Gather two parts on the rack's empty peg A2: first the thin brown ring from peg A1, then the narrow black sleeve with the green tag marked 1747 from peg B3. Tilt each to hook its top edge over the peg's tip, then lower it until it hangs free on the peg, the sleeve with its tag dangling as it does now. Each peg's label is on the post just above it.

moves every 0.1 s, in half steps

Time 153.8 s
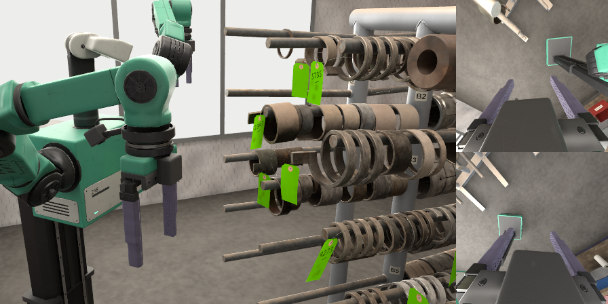C517 R475579383500600500461500408080e407539405 L462552601500600500462500408080e462523534

R498498502 L498500502
L500500502498498498500
L502500502496496496497
L508500501494490494500
L514502503489484491495
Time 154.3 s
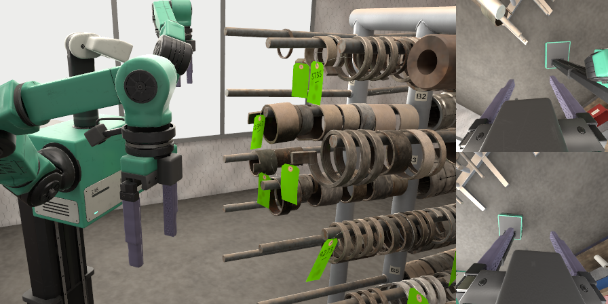C517 R475579383500600500461500408080e407539405 L464553601503600497467498406073e463523535

L522502505487478487500
L529500508483474485496e496496528
L533498508481472483500e476488528
L535496508481472481495e464484526
L535492508481472481500e464486526
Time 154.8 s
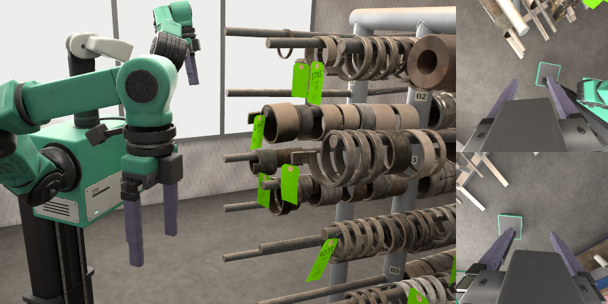C517 R475579383500600500461500408080e407539405 L473552602520596483490485402064e459520543

L537490510481472481495e470490528
L543488511481472481500e478494528
L547486513481472481494e484498527
L549482517481474479500e490500529
L549480519481474479494e496502528
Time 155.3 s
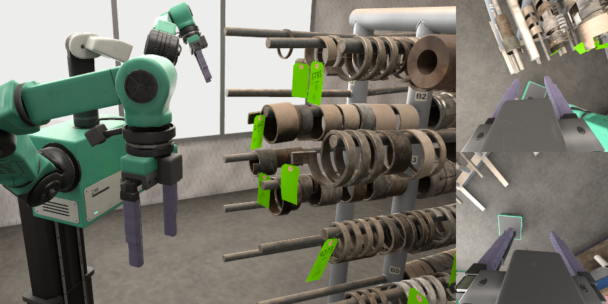C517 R475579383500600500461500408080e407539405 L486548606542587474510467406047e453519551

L551476519479474479500e500504530
L555472520479474479492e504506530
L560466524479474479500e508508534
L564464528479476479495e508510536
L570462529477476480500e509512540
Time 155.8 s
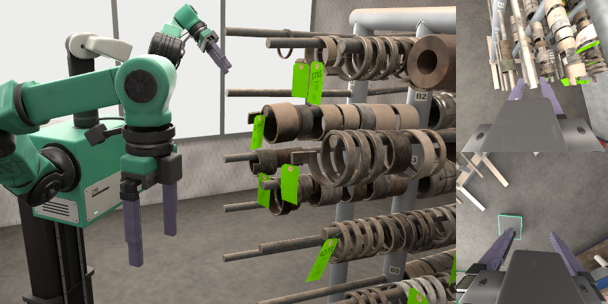C517 R475579383500600500461500408080e407539405 L503540612563572469523446419034e455521560

L572458531477476480500
L574456535477478480500
L577456539475478480500
L579458541474478478500
L577462541474478478500e521532543
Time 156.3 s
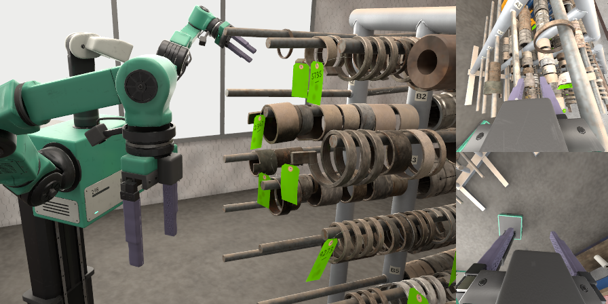C517 R475579383500600500461500408080e407539405 L524529621580552469526424440034e457528573

L569468538477478480500e522530535
L556476532481480483500e518526525
L540484523485486487500e517520515
L525490516491490491500e514512505
L511494509495494492500e510504499
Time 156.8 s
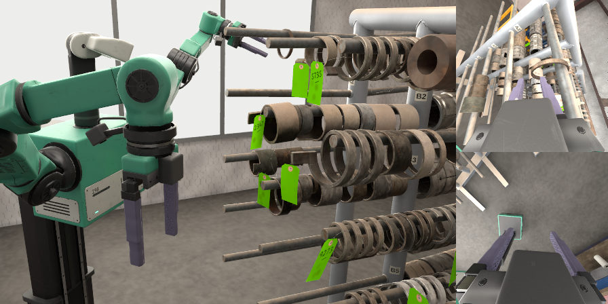C517 R475579383500600500461500408080e407539405 L537525628589538474524414455034e462534580

hold
hold
hold
hold
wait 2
R496500498 L494496498
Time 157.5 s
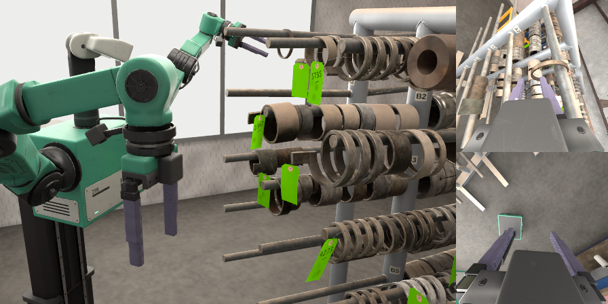C517 R475579383500600500461500408080e407539405 L537525628589537474523413456034e463534580

hold
hold
hold
hold
L506502496500500500497
L516506493500500500494
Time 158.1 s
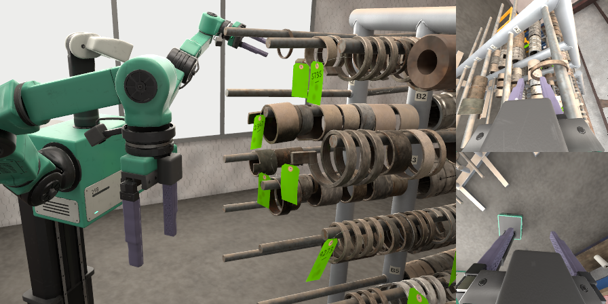C517 R475579383500600500461500408080e407539405 L537525628589537474523413456032e463534579

L527512488
L537516486
L541516485
L539516487500500500496
L527512490
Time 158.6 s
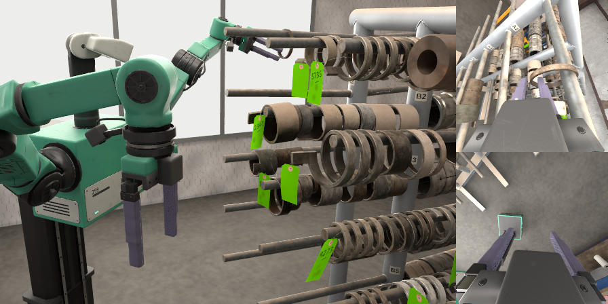C517 R475579383500600500461500408080e407539405 L548529625589537474523413455024e468535576

L518506495500498500495
L506502498
L500500498500500500481
L496496498
hold
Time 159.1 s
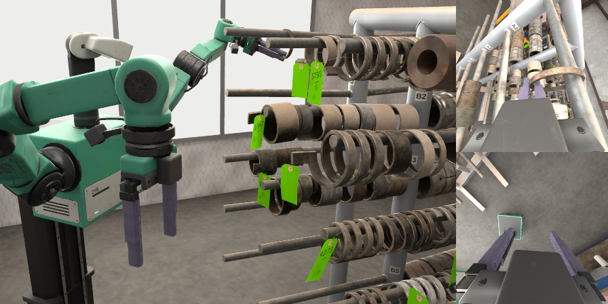C517 R475579383500600500461500408080e407539405 L551531624589537474523413456009e469536576

hold
hold
hold
L492490497
L484482493
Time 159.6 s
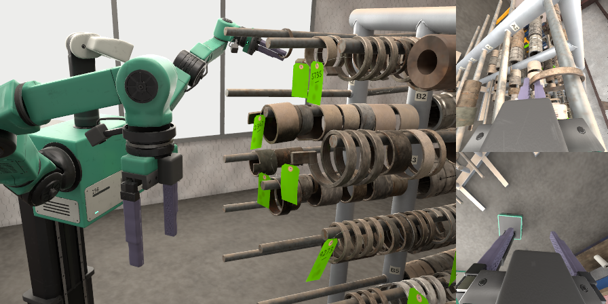C517 R475579383500600500461500408080e407539405 L550530624589537474524414456009e469535576

L463480484
L442484476
L422486465
L407490458
L399492457
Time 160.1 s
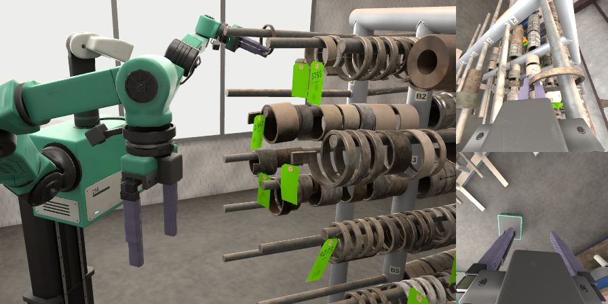C517 R475579383500600500461500408080e407539405 L532527616590537475523413456009e465526563

L399492459
L399492459
L399494461
L399494461
L401494458
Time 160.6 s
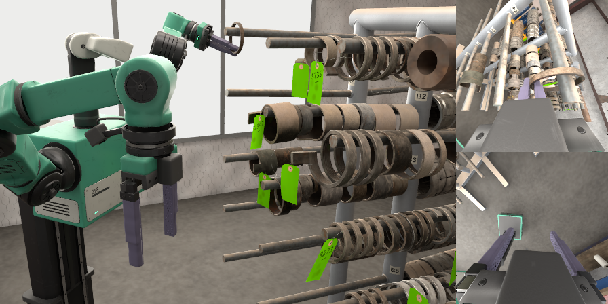C517 R475579383500600500461500408080e407539405 L506525606590537475523413456009e458520549

L405496460e450484465
L411502464498502502500e436484466
L430520473498502506500e452490475
L455538485497502510500e477496483
L480562493495502514500e497500492
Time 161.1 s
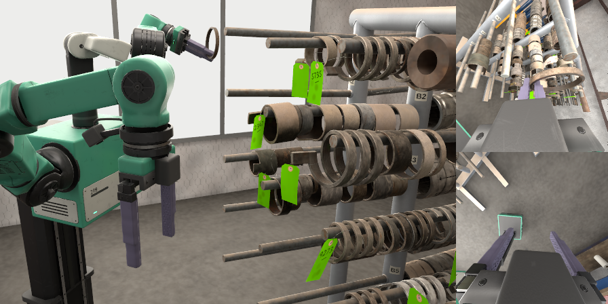C517 R474579382500600500461500408080e407539405 L488531598588540474527414457009e446517542

L494582500493500516500e512502497
L498598502491500521500e518504503
L496604502491500523500e523504509
L492604501491500521500e525504512
L490602501491500521500e525504516
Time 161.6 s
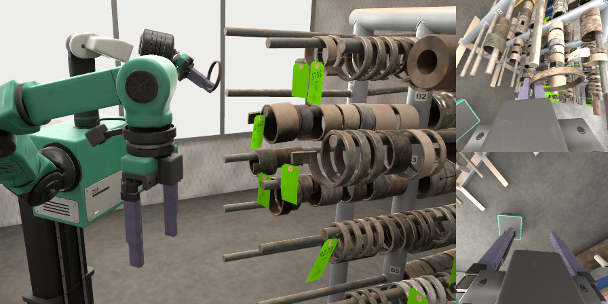C517 R475579383500600500461500408080e407539405 L488558598579553470542417464009e451518543

L492590501493500518500e523506517
L496572500493500516500e519506515
L498548500495500510500
L496528500498500506500
L496512500
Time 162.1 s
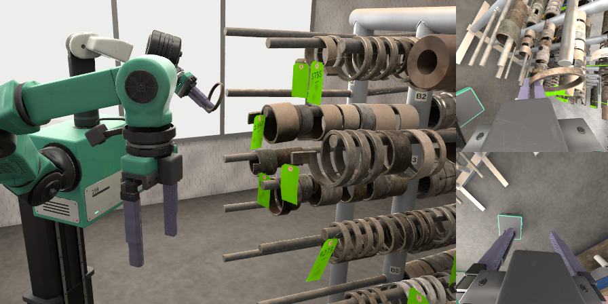C517 R475579383500600500461500408080e407539405 L487573598573560467551421467009e455519547

hold
hold
L496498500
L498498500
L506500504
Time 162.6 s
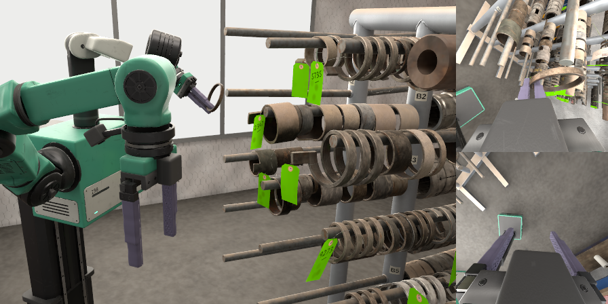C517 R475579383500600500461500408080e407539405 L487573598573560467551421467009e455519546

L519502509
L533504516
L545506521
L550506525502500496500
L550504523503498490500
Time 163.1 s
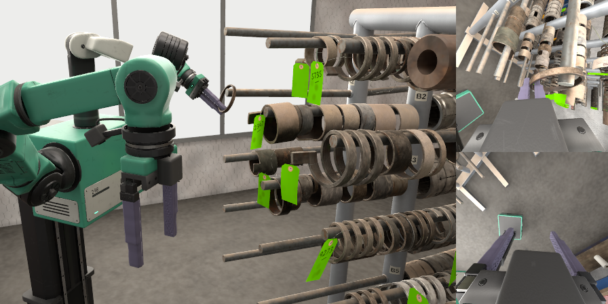C517 R475579383500600500461500408080e407539405 L499575602573559467550420466009e459521550

L548504523507498482500e515508513
L543502519510500475500e519510515
L545500521512500471500e515508515
L548500523512498469500e515510517
L545500521510498473500e521514517
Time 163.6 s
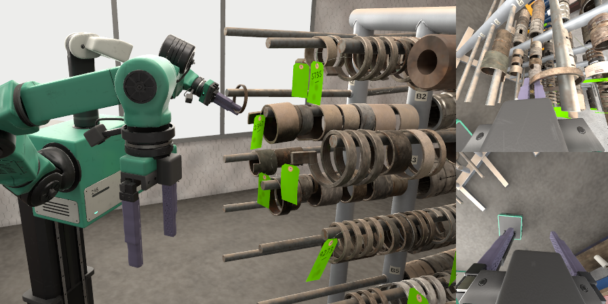C517 R475579383500600500461500408080e407539405 L512576608586543472530414459009e463523555

L543500521509498479500e519512517
L554500524505500488500
L560502526
L554506524
L541510519502498498500e523518513
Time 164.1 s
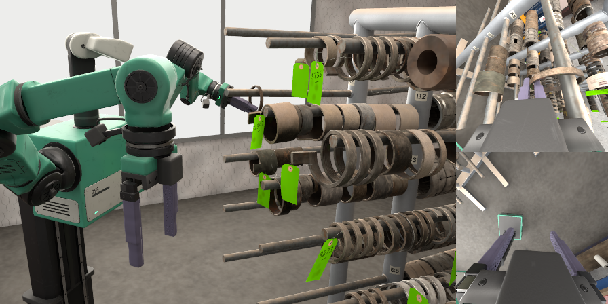C517 R475579383500600500461500408080e407539405 L527578614588538473524413456009e468527561

L523512511e526518504
L506512502e522514501
Le512508499
hold
hold
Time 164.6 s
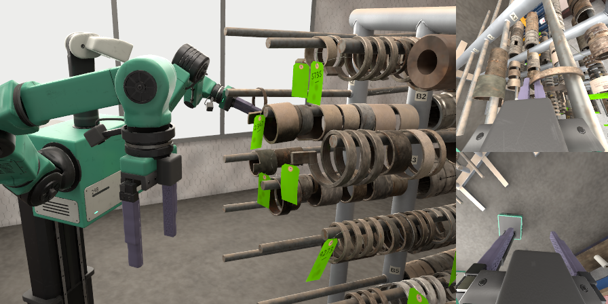C517 R475579383500600500461500408080e407539405 L529580615589537474523413456009e473530561

hold
L496502500500500502513
L496500500
L494500500
L492496503500500500503
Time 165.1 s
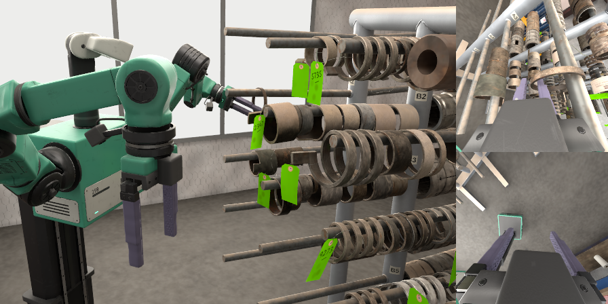C517 R475579383500600500461500408080e407539405 L529580615589538474524414456025e473530561

L486494503
L474488506500500500508
L457480511
L439474518500500500507
L431470521
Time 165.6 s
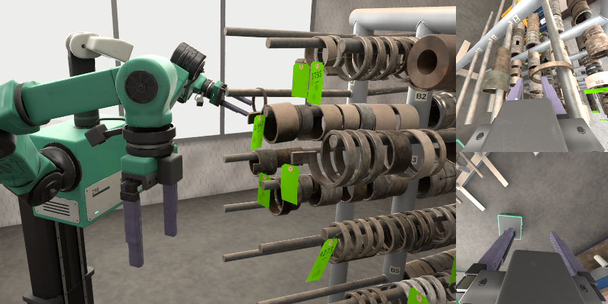C517 R475579383500600500461500408080e407539405 L519575618589538475525414456040e470529563

L433472518
L449478513
L468486508
L486494503
L496498500500502500503
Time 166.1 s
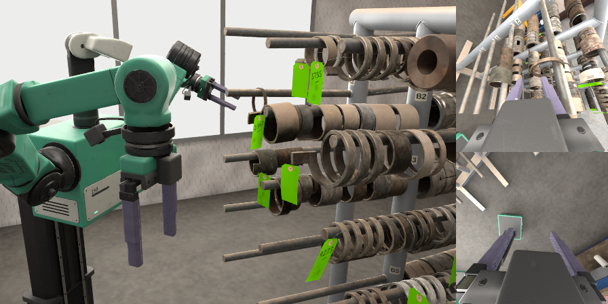C517 R475579383500600500461500408080e407539405 L509572621589538474524414456040e467528566

hold
hold
hold
hold
hold
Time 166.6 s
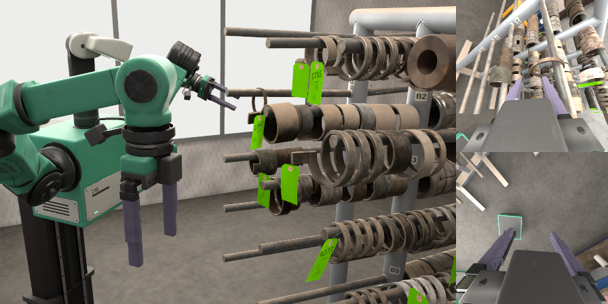C517 R475579383500600500461500408080e407539405 L509571621589538474524414456043e467528566

hold
L492508499500500502500
L484520499500500506500
L472540500499502512500
L460558497499506520500
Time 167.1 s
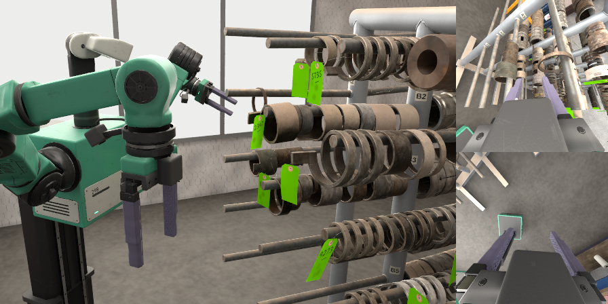C517 R475579383500600500461500408080e407539405 L505578621586544473529415456043e467529567

L450578495500508526500
L443592492500512530497
L441598488502516532500
L441600484504518532500
L443598480506522532500
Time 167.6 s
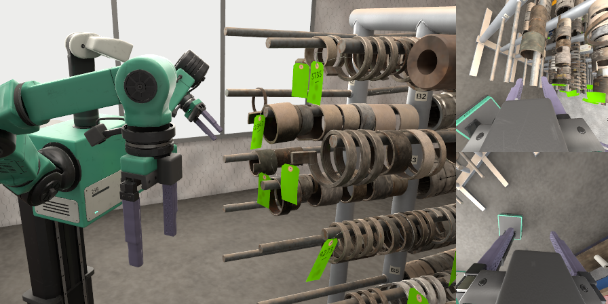C517 R475579383500600500461500408080e407539405 L491604618566566464545427449040e472536573

L444594478508526530500
L448590477510528525500
L452588475510530523500
L454582473509530521500e512516505
L458578473509532519500e510514501
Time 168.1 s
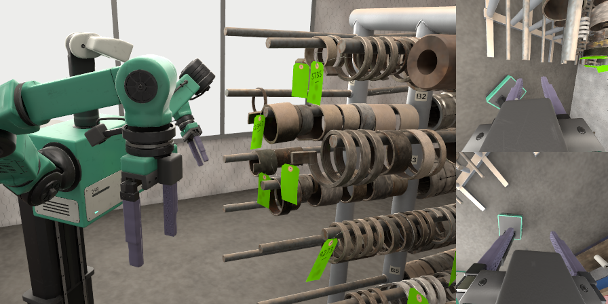C517 R475579383500600500461500408080e407539405 L478628611539581455543441431040e476542577

L462574470509534515500
L466570470511534513500
L470566470511534511500
L472562468509536511500
L474560468509536509500
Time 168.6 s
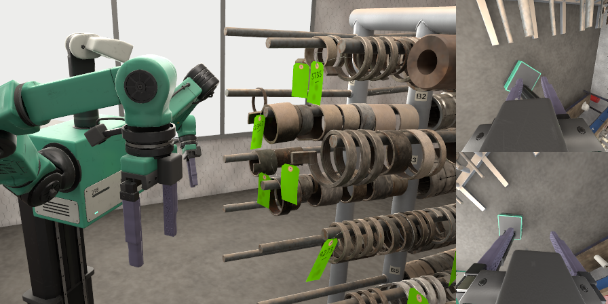C517 R475579383500600500461500408080e407539405 L470647602514588454523452416040e479546577

L478556467508538505497
L482552465508538503500
L484550465508536503500
L486548465506536502500
L488546465506538500500
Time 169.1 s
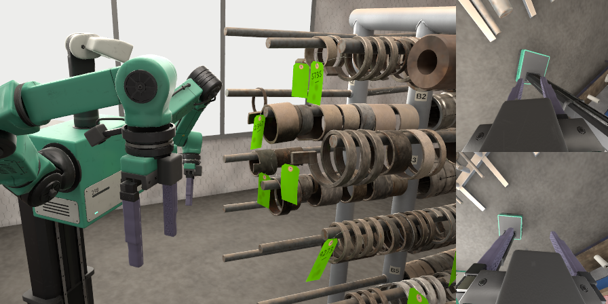C517 R475579383500600500461500408080e407539405 L466661593496591458493458410037e481548576

L490542465506538500500
L494540464506538498500
L496538464506538496500
L497536462504538494500e491498511
L501534462504536494500e489498515
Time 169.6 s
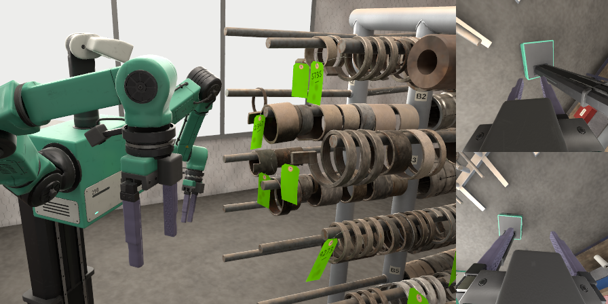C517 R475579383500600500461500408080e407539405 L465673583485593466460462417037e481548577

L503532462504536494500
L505528462501536492500
L507526461501536490500
L509524461501536488500
L511522459501536486497
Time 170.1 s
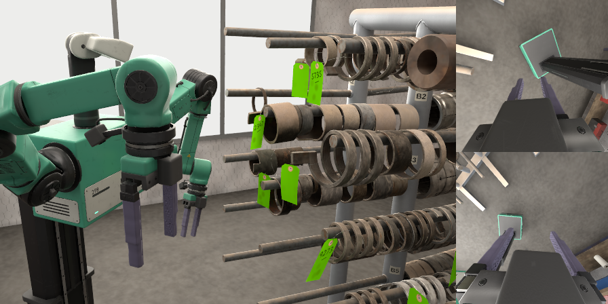C517 R475579383500600500461500408080e407539405 L468680572482595473431469435037e477549582

L513518459501536486500
L515516459501536486500
L517514459499534484500
L521510458499532480500
L525506458499532478500e472530532
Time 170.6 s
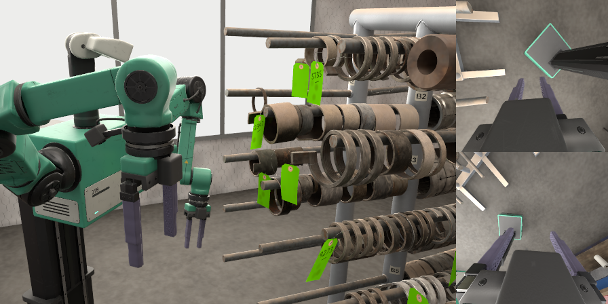C517 R475579383500600500461500408080e407539405 L473684561490597477410481461034e468555593

L525504456499532478500e491526517
L527502458499530478500e497524512
L531496458498528474500e493522513
L533492460498526472500e497520508
L535490460498524470500e499518508
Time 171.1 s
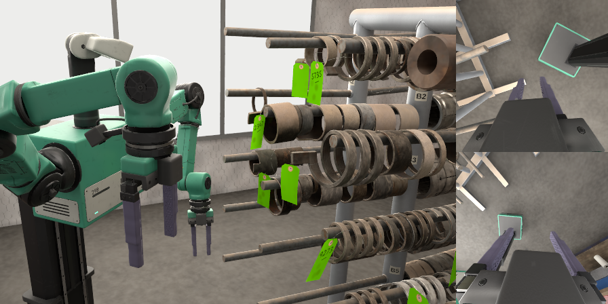C517 R475579383500600500461500408080e407539405 L482684549506597478401503487034e466561597

L536486462498522468500e500516506
L538480463498518466500e500514504
L540476465498516466500e498512504
L540474467500514464500e502512502
L540470469499512462500e506512500
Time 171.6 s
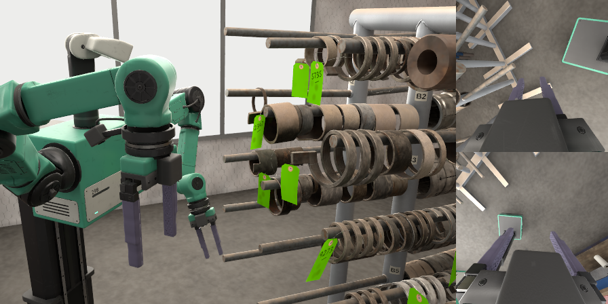C517 R475579383500600500461500408080e407539405 L493678540533591474406535503034e466565598

L540466471499508462500e510512497
L540464475499506462500e512512497
L539464477499502462500e514518497
L539462481499500462500e508526499
L537458484499498462500e496536506
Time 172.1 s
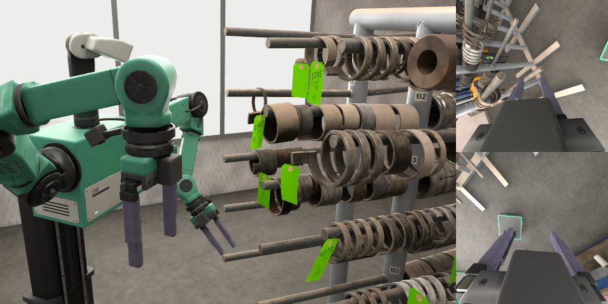C517 R475579383500600500461500408080e407539405 L504668533562574473424565505034e469569597

L535456488499494462500e487544513
L533456490499492462500e481554515
L534456492501490462500e477562514
L534454494501488462500
L532454496500486464500
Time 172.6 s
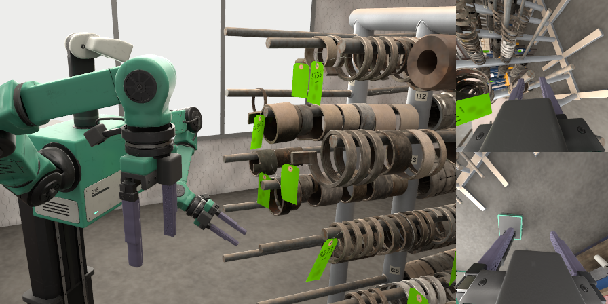C517 R475579383500600500461500408080e407539405 L513656531585548480451587500034e464583601

L530454498500484464500
L528454500500482464500
L526452500500482466500
L524452502500480466500
L524454502500480468500
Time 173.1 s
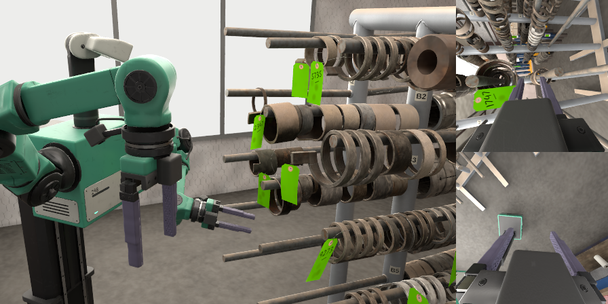C517 R475579383500600500461500408080e407539405 L521644531598519496481598494034e457602599

L520458503498480472500
L516466505498484476500
L510476505499488484500
L504484504499492490500
L500492502
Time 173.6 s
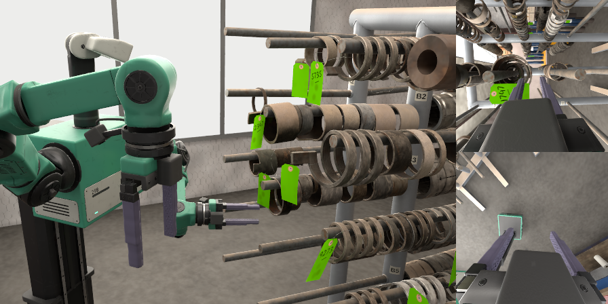C517 R475579382500600500461500408080e407539405 L525637531600503508498600492034e454613594

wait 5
L500500502
hold
L498498502
hold
hold
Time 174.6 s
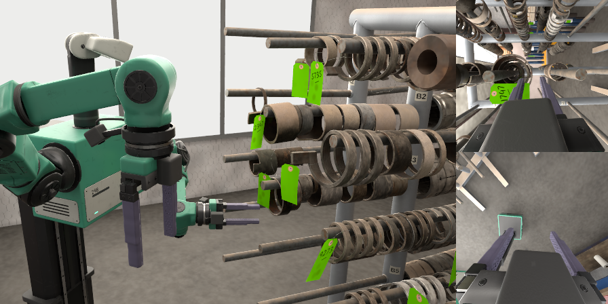C517 R475579383500600500461500408080e407539405 L525637532600503508498600492034e454613594

L508498501500500498497
L518496505
L534496506
L547498507500500500492
L549498507
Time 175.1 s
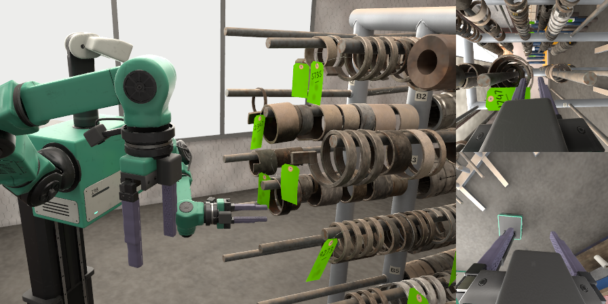C517 R475579383500600500461500408080e407539405 L532637532600502508499600492025e456613594

L544498505e506504496
L534498504e500508496
L522500505500500502493e498506496
L510500503e498504498
L502498500500502500482
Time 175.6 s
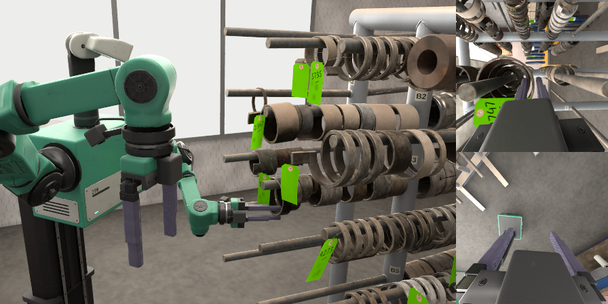C517 R475579383500600500461500408080e407539405 L541637533600502508498600492018e456614593

hold
hold
hold
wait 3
L494496500
hold
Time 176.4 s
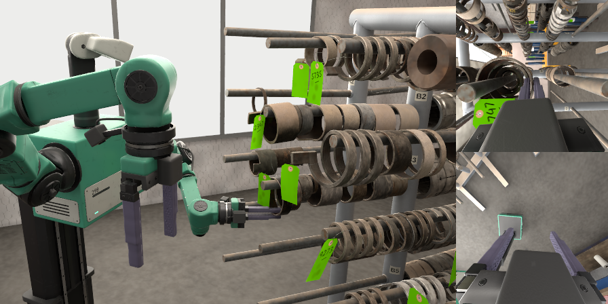C517 R475579383500600500461500408080e407539405 L541637533600503507498600492007e456614593

hold
hold
L490488507
L481482511
L465474512
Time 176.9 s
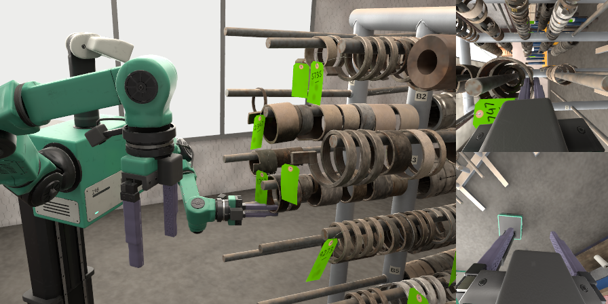C517 R475579383500600500461500408080e407539405 L538635535600503507498600492007e456611595

L447468510500502498500
L425474493500506498500
L410484478500508498500
L408490480500510500500
L413490492500512500500
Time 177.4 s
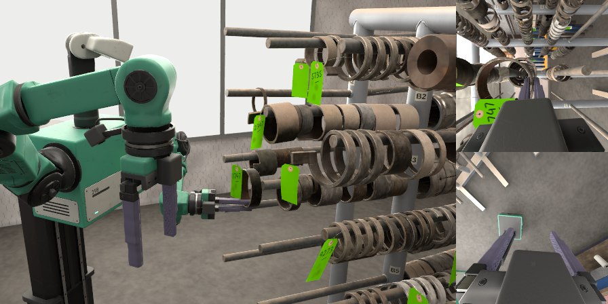C517 R475579383500600500461500408080e407539405 L517630532600503500497600492007e454605599

L427486521500514498500
L441484552500516500500
L451486577500514502500
L454486589500512504500e572360469
L456486595500510506500e548386461
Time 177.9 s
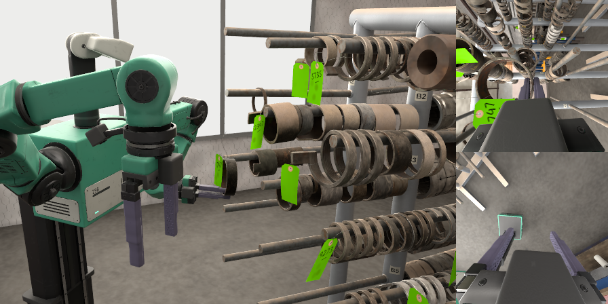C517 R475579383500600500461500408080e407539405 L503627549599505486493599492007e469574598

L454482599499508508500e525410460
L452476599499506508500e506422470
L454468597499504510500e498430470
L458456593499500510500e494432468
L462444589499496510500e493432462
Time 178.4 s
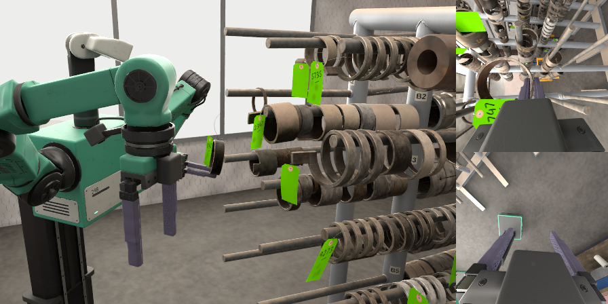C517 R475579383500600500461500408080e407539405 L491619575597515481483598490007e472552589

L467430578501492512500e489424449
L470416568499490512500e488420437
L476404554499488510500e481416419
L481398543499484510500e469414396
L488392531499480510500e461420368
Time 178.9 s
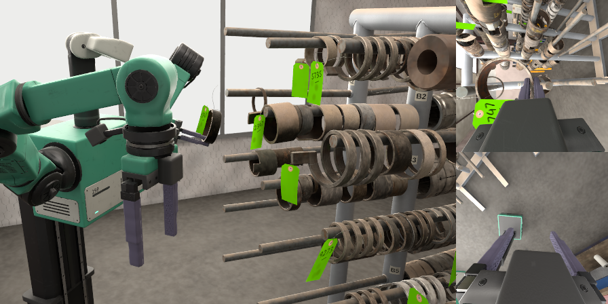C517 R475579383500600500461500408080e407539405 L485596590596527492472595485007e468530568

L491392519499480508500e470442358
L495402510498482506500e475468369
L498420506498484504500e485490395
L498442506500490502500e495502432
L498464506500494500500
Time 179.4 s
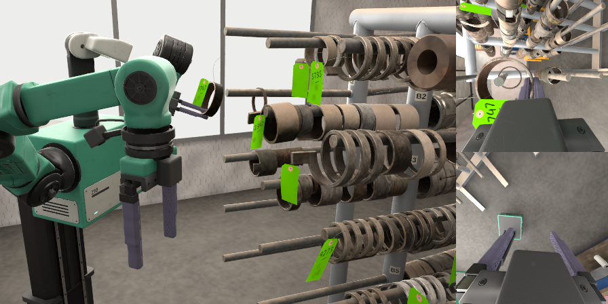C517 R475579382500600500461500408080e407539405 L485575592594533505468593480007e463522538

L498484506
hold
hold
hold
hold
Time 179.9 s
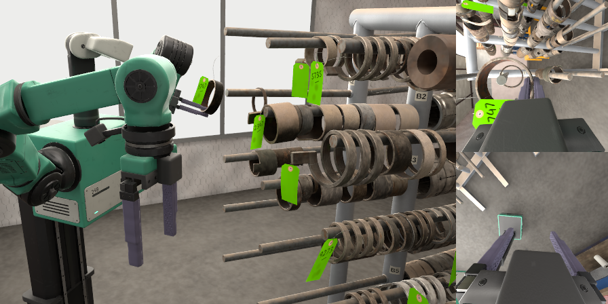C517 R475579383500600500461500408080e407539405 L485574593594533505469593479007e463523536

hold
hold
L498500500
hold
L496498500
hold
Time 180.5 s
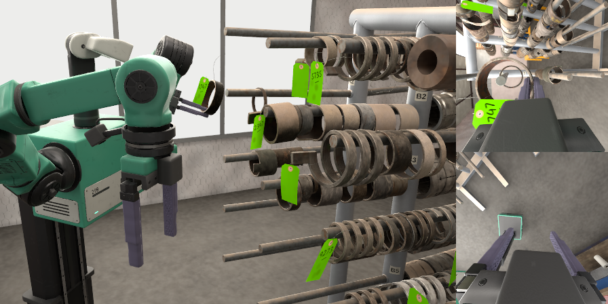C517 R475579383500600500461500408080e407539405 L485575592594533505469593479007e464523536

hold
L504498504
L514500507
L531502514
L543504519
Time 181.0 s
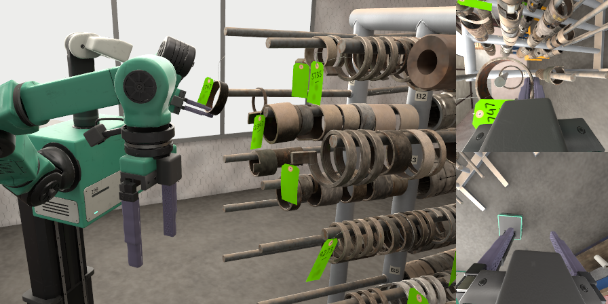C517 R475579383500600500461500408080e407539405 L490576594594533505469593479007e465524536

L552506523502500494500
L554506524505500490500
L550504523507498484500
L547506521511498477500
L547506521512500471500
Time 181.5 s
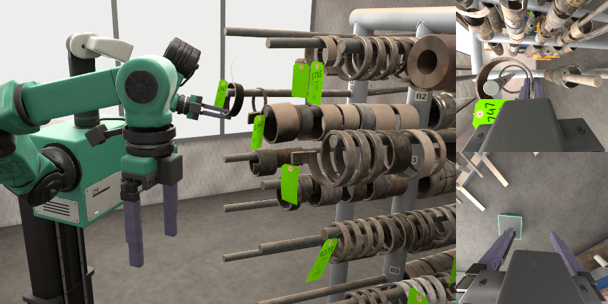C517 R475579383500600500461500408080e407539405 L505578600598520507481597485007e468525540

L547506521512500471500
L541508519508498475500
L529512514507498484500
L514512507505500490500
L502510500
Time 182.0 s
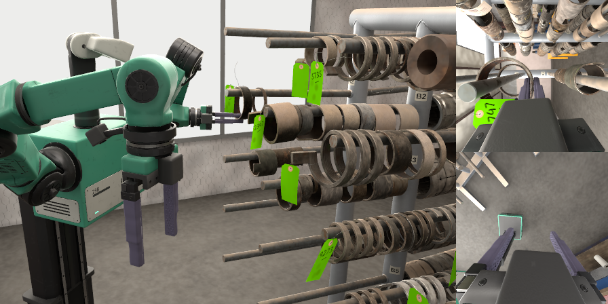C517 R475579383500600500461500408080e407539405 L514582604600503508497600491007e468526553

L496504498
hold
hold
hold
L496500500500500500513
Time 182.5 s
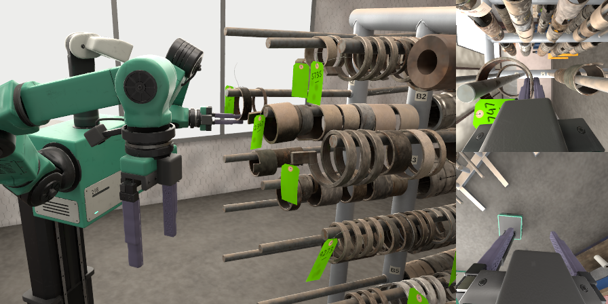C517 R475579383500600500461500408080e407539405 L514582603600503508497600492007e469526554

L494500500
hold
L494498500
L488498499
L478498499500500500508
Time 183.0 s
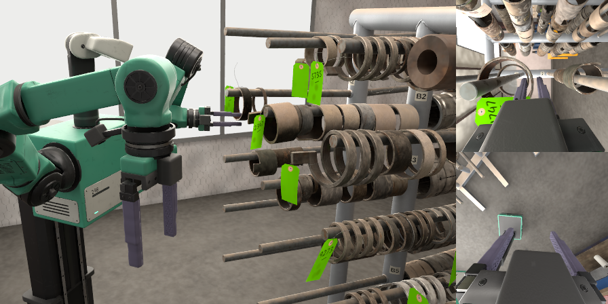C517 R475579383500600500461500408080e407539405 L512582603600504508497600492028e469526554

L464498498
L448498495500500500507
L429496495
L420494495498500498504
L425496495e470494532
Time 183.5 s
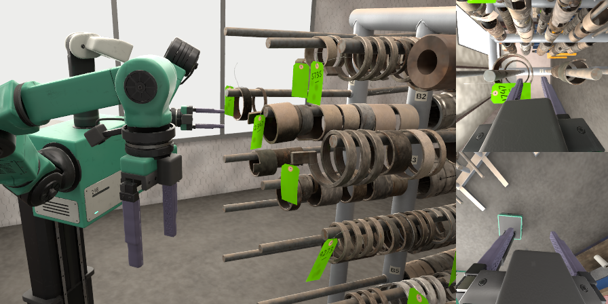C517 R475579383500600500461500408080e407539405 L496581602600504508497600491039e466526559

L440498496e462490527
L458498497e471492518
L474498500
L488498501
hold
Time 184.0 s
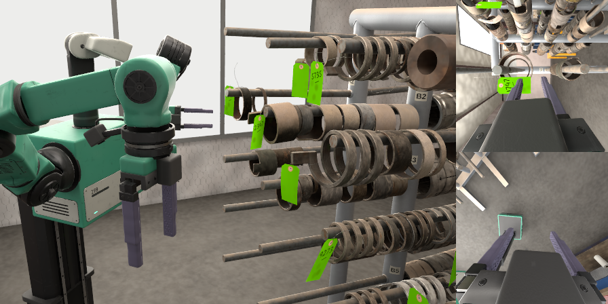C517 R475579383500600500461500408080e407539405 L488581601600503508497600491039e460524564

hold
hold
hold
hold
hold
L496498502
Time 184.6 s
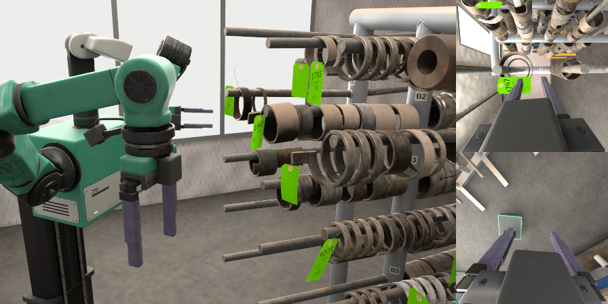C517 R475579383500600500461500408080e407539405 L488581602600503508498600491039e460524564

hold
hold
hold
hold
hold
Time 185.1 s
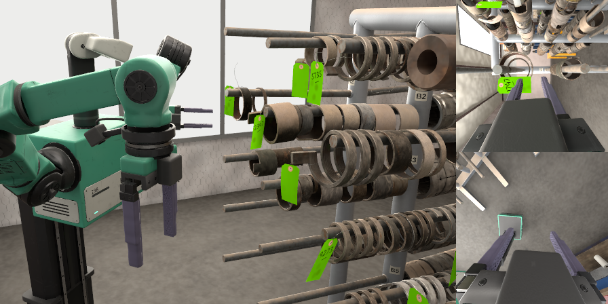C517 R475579383500600500461500408080e407539405 L488581602600503508497600491039e460524564

hold
hold
hold
hold
hold
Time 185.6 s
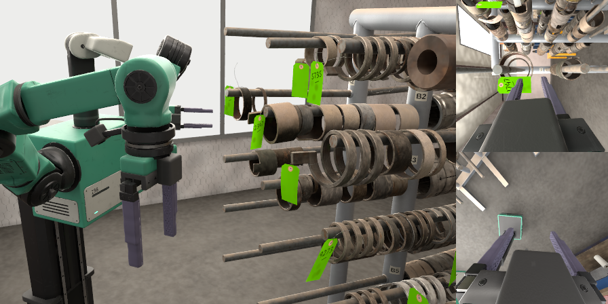C517 R475579383500600500461500408080e407539405 L488581602600503508497600491039e460524564

done
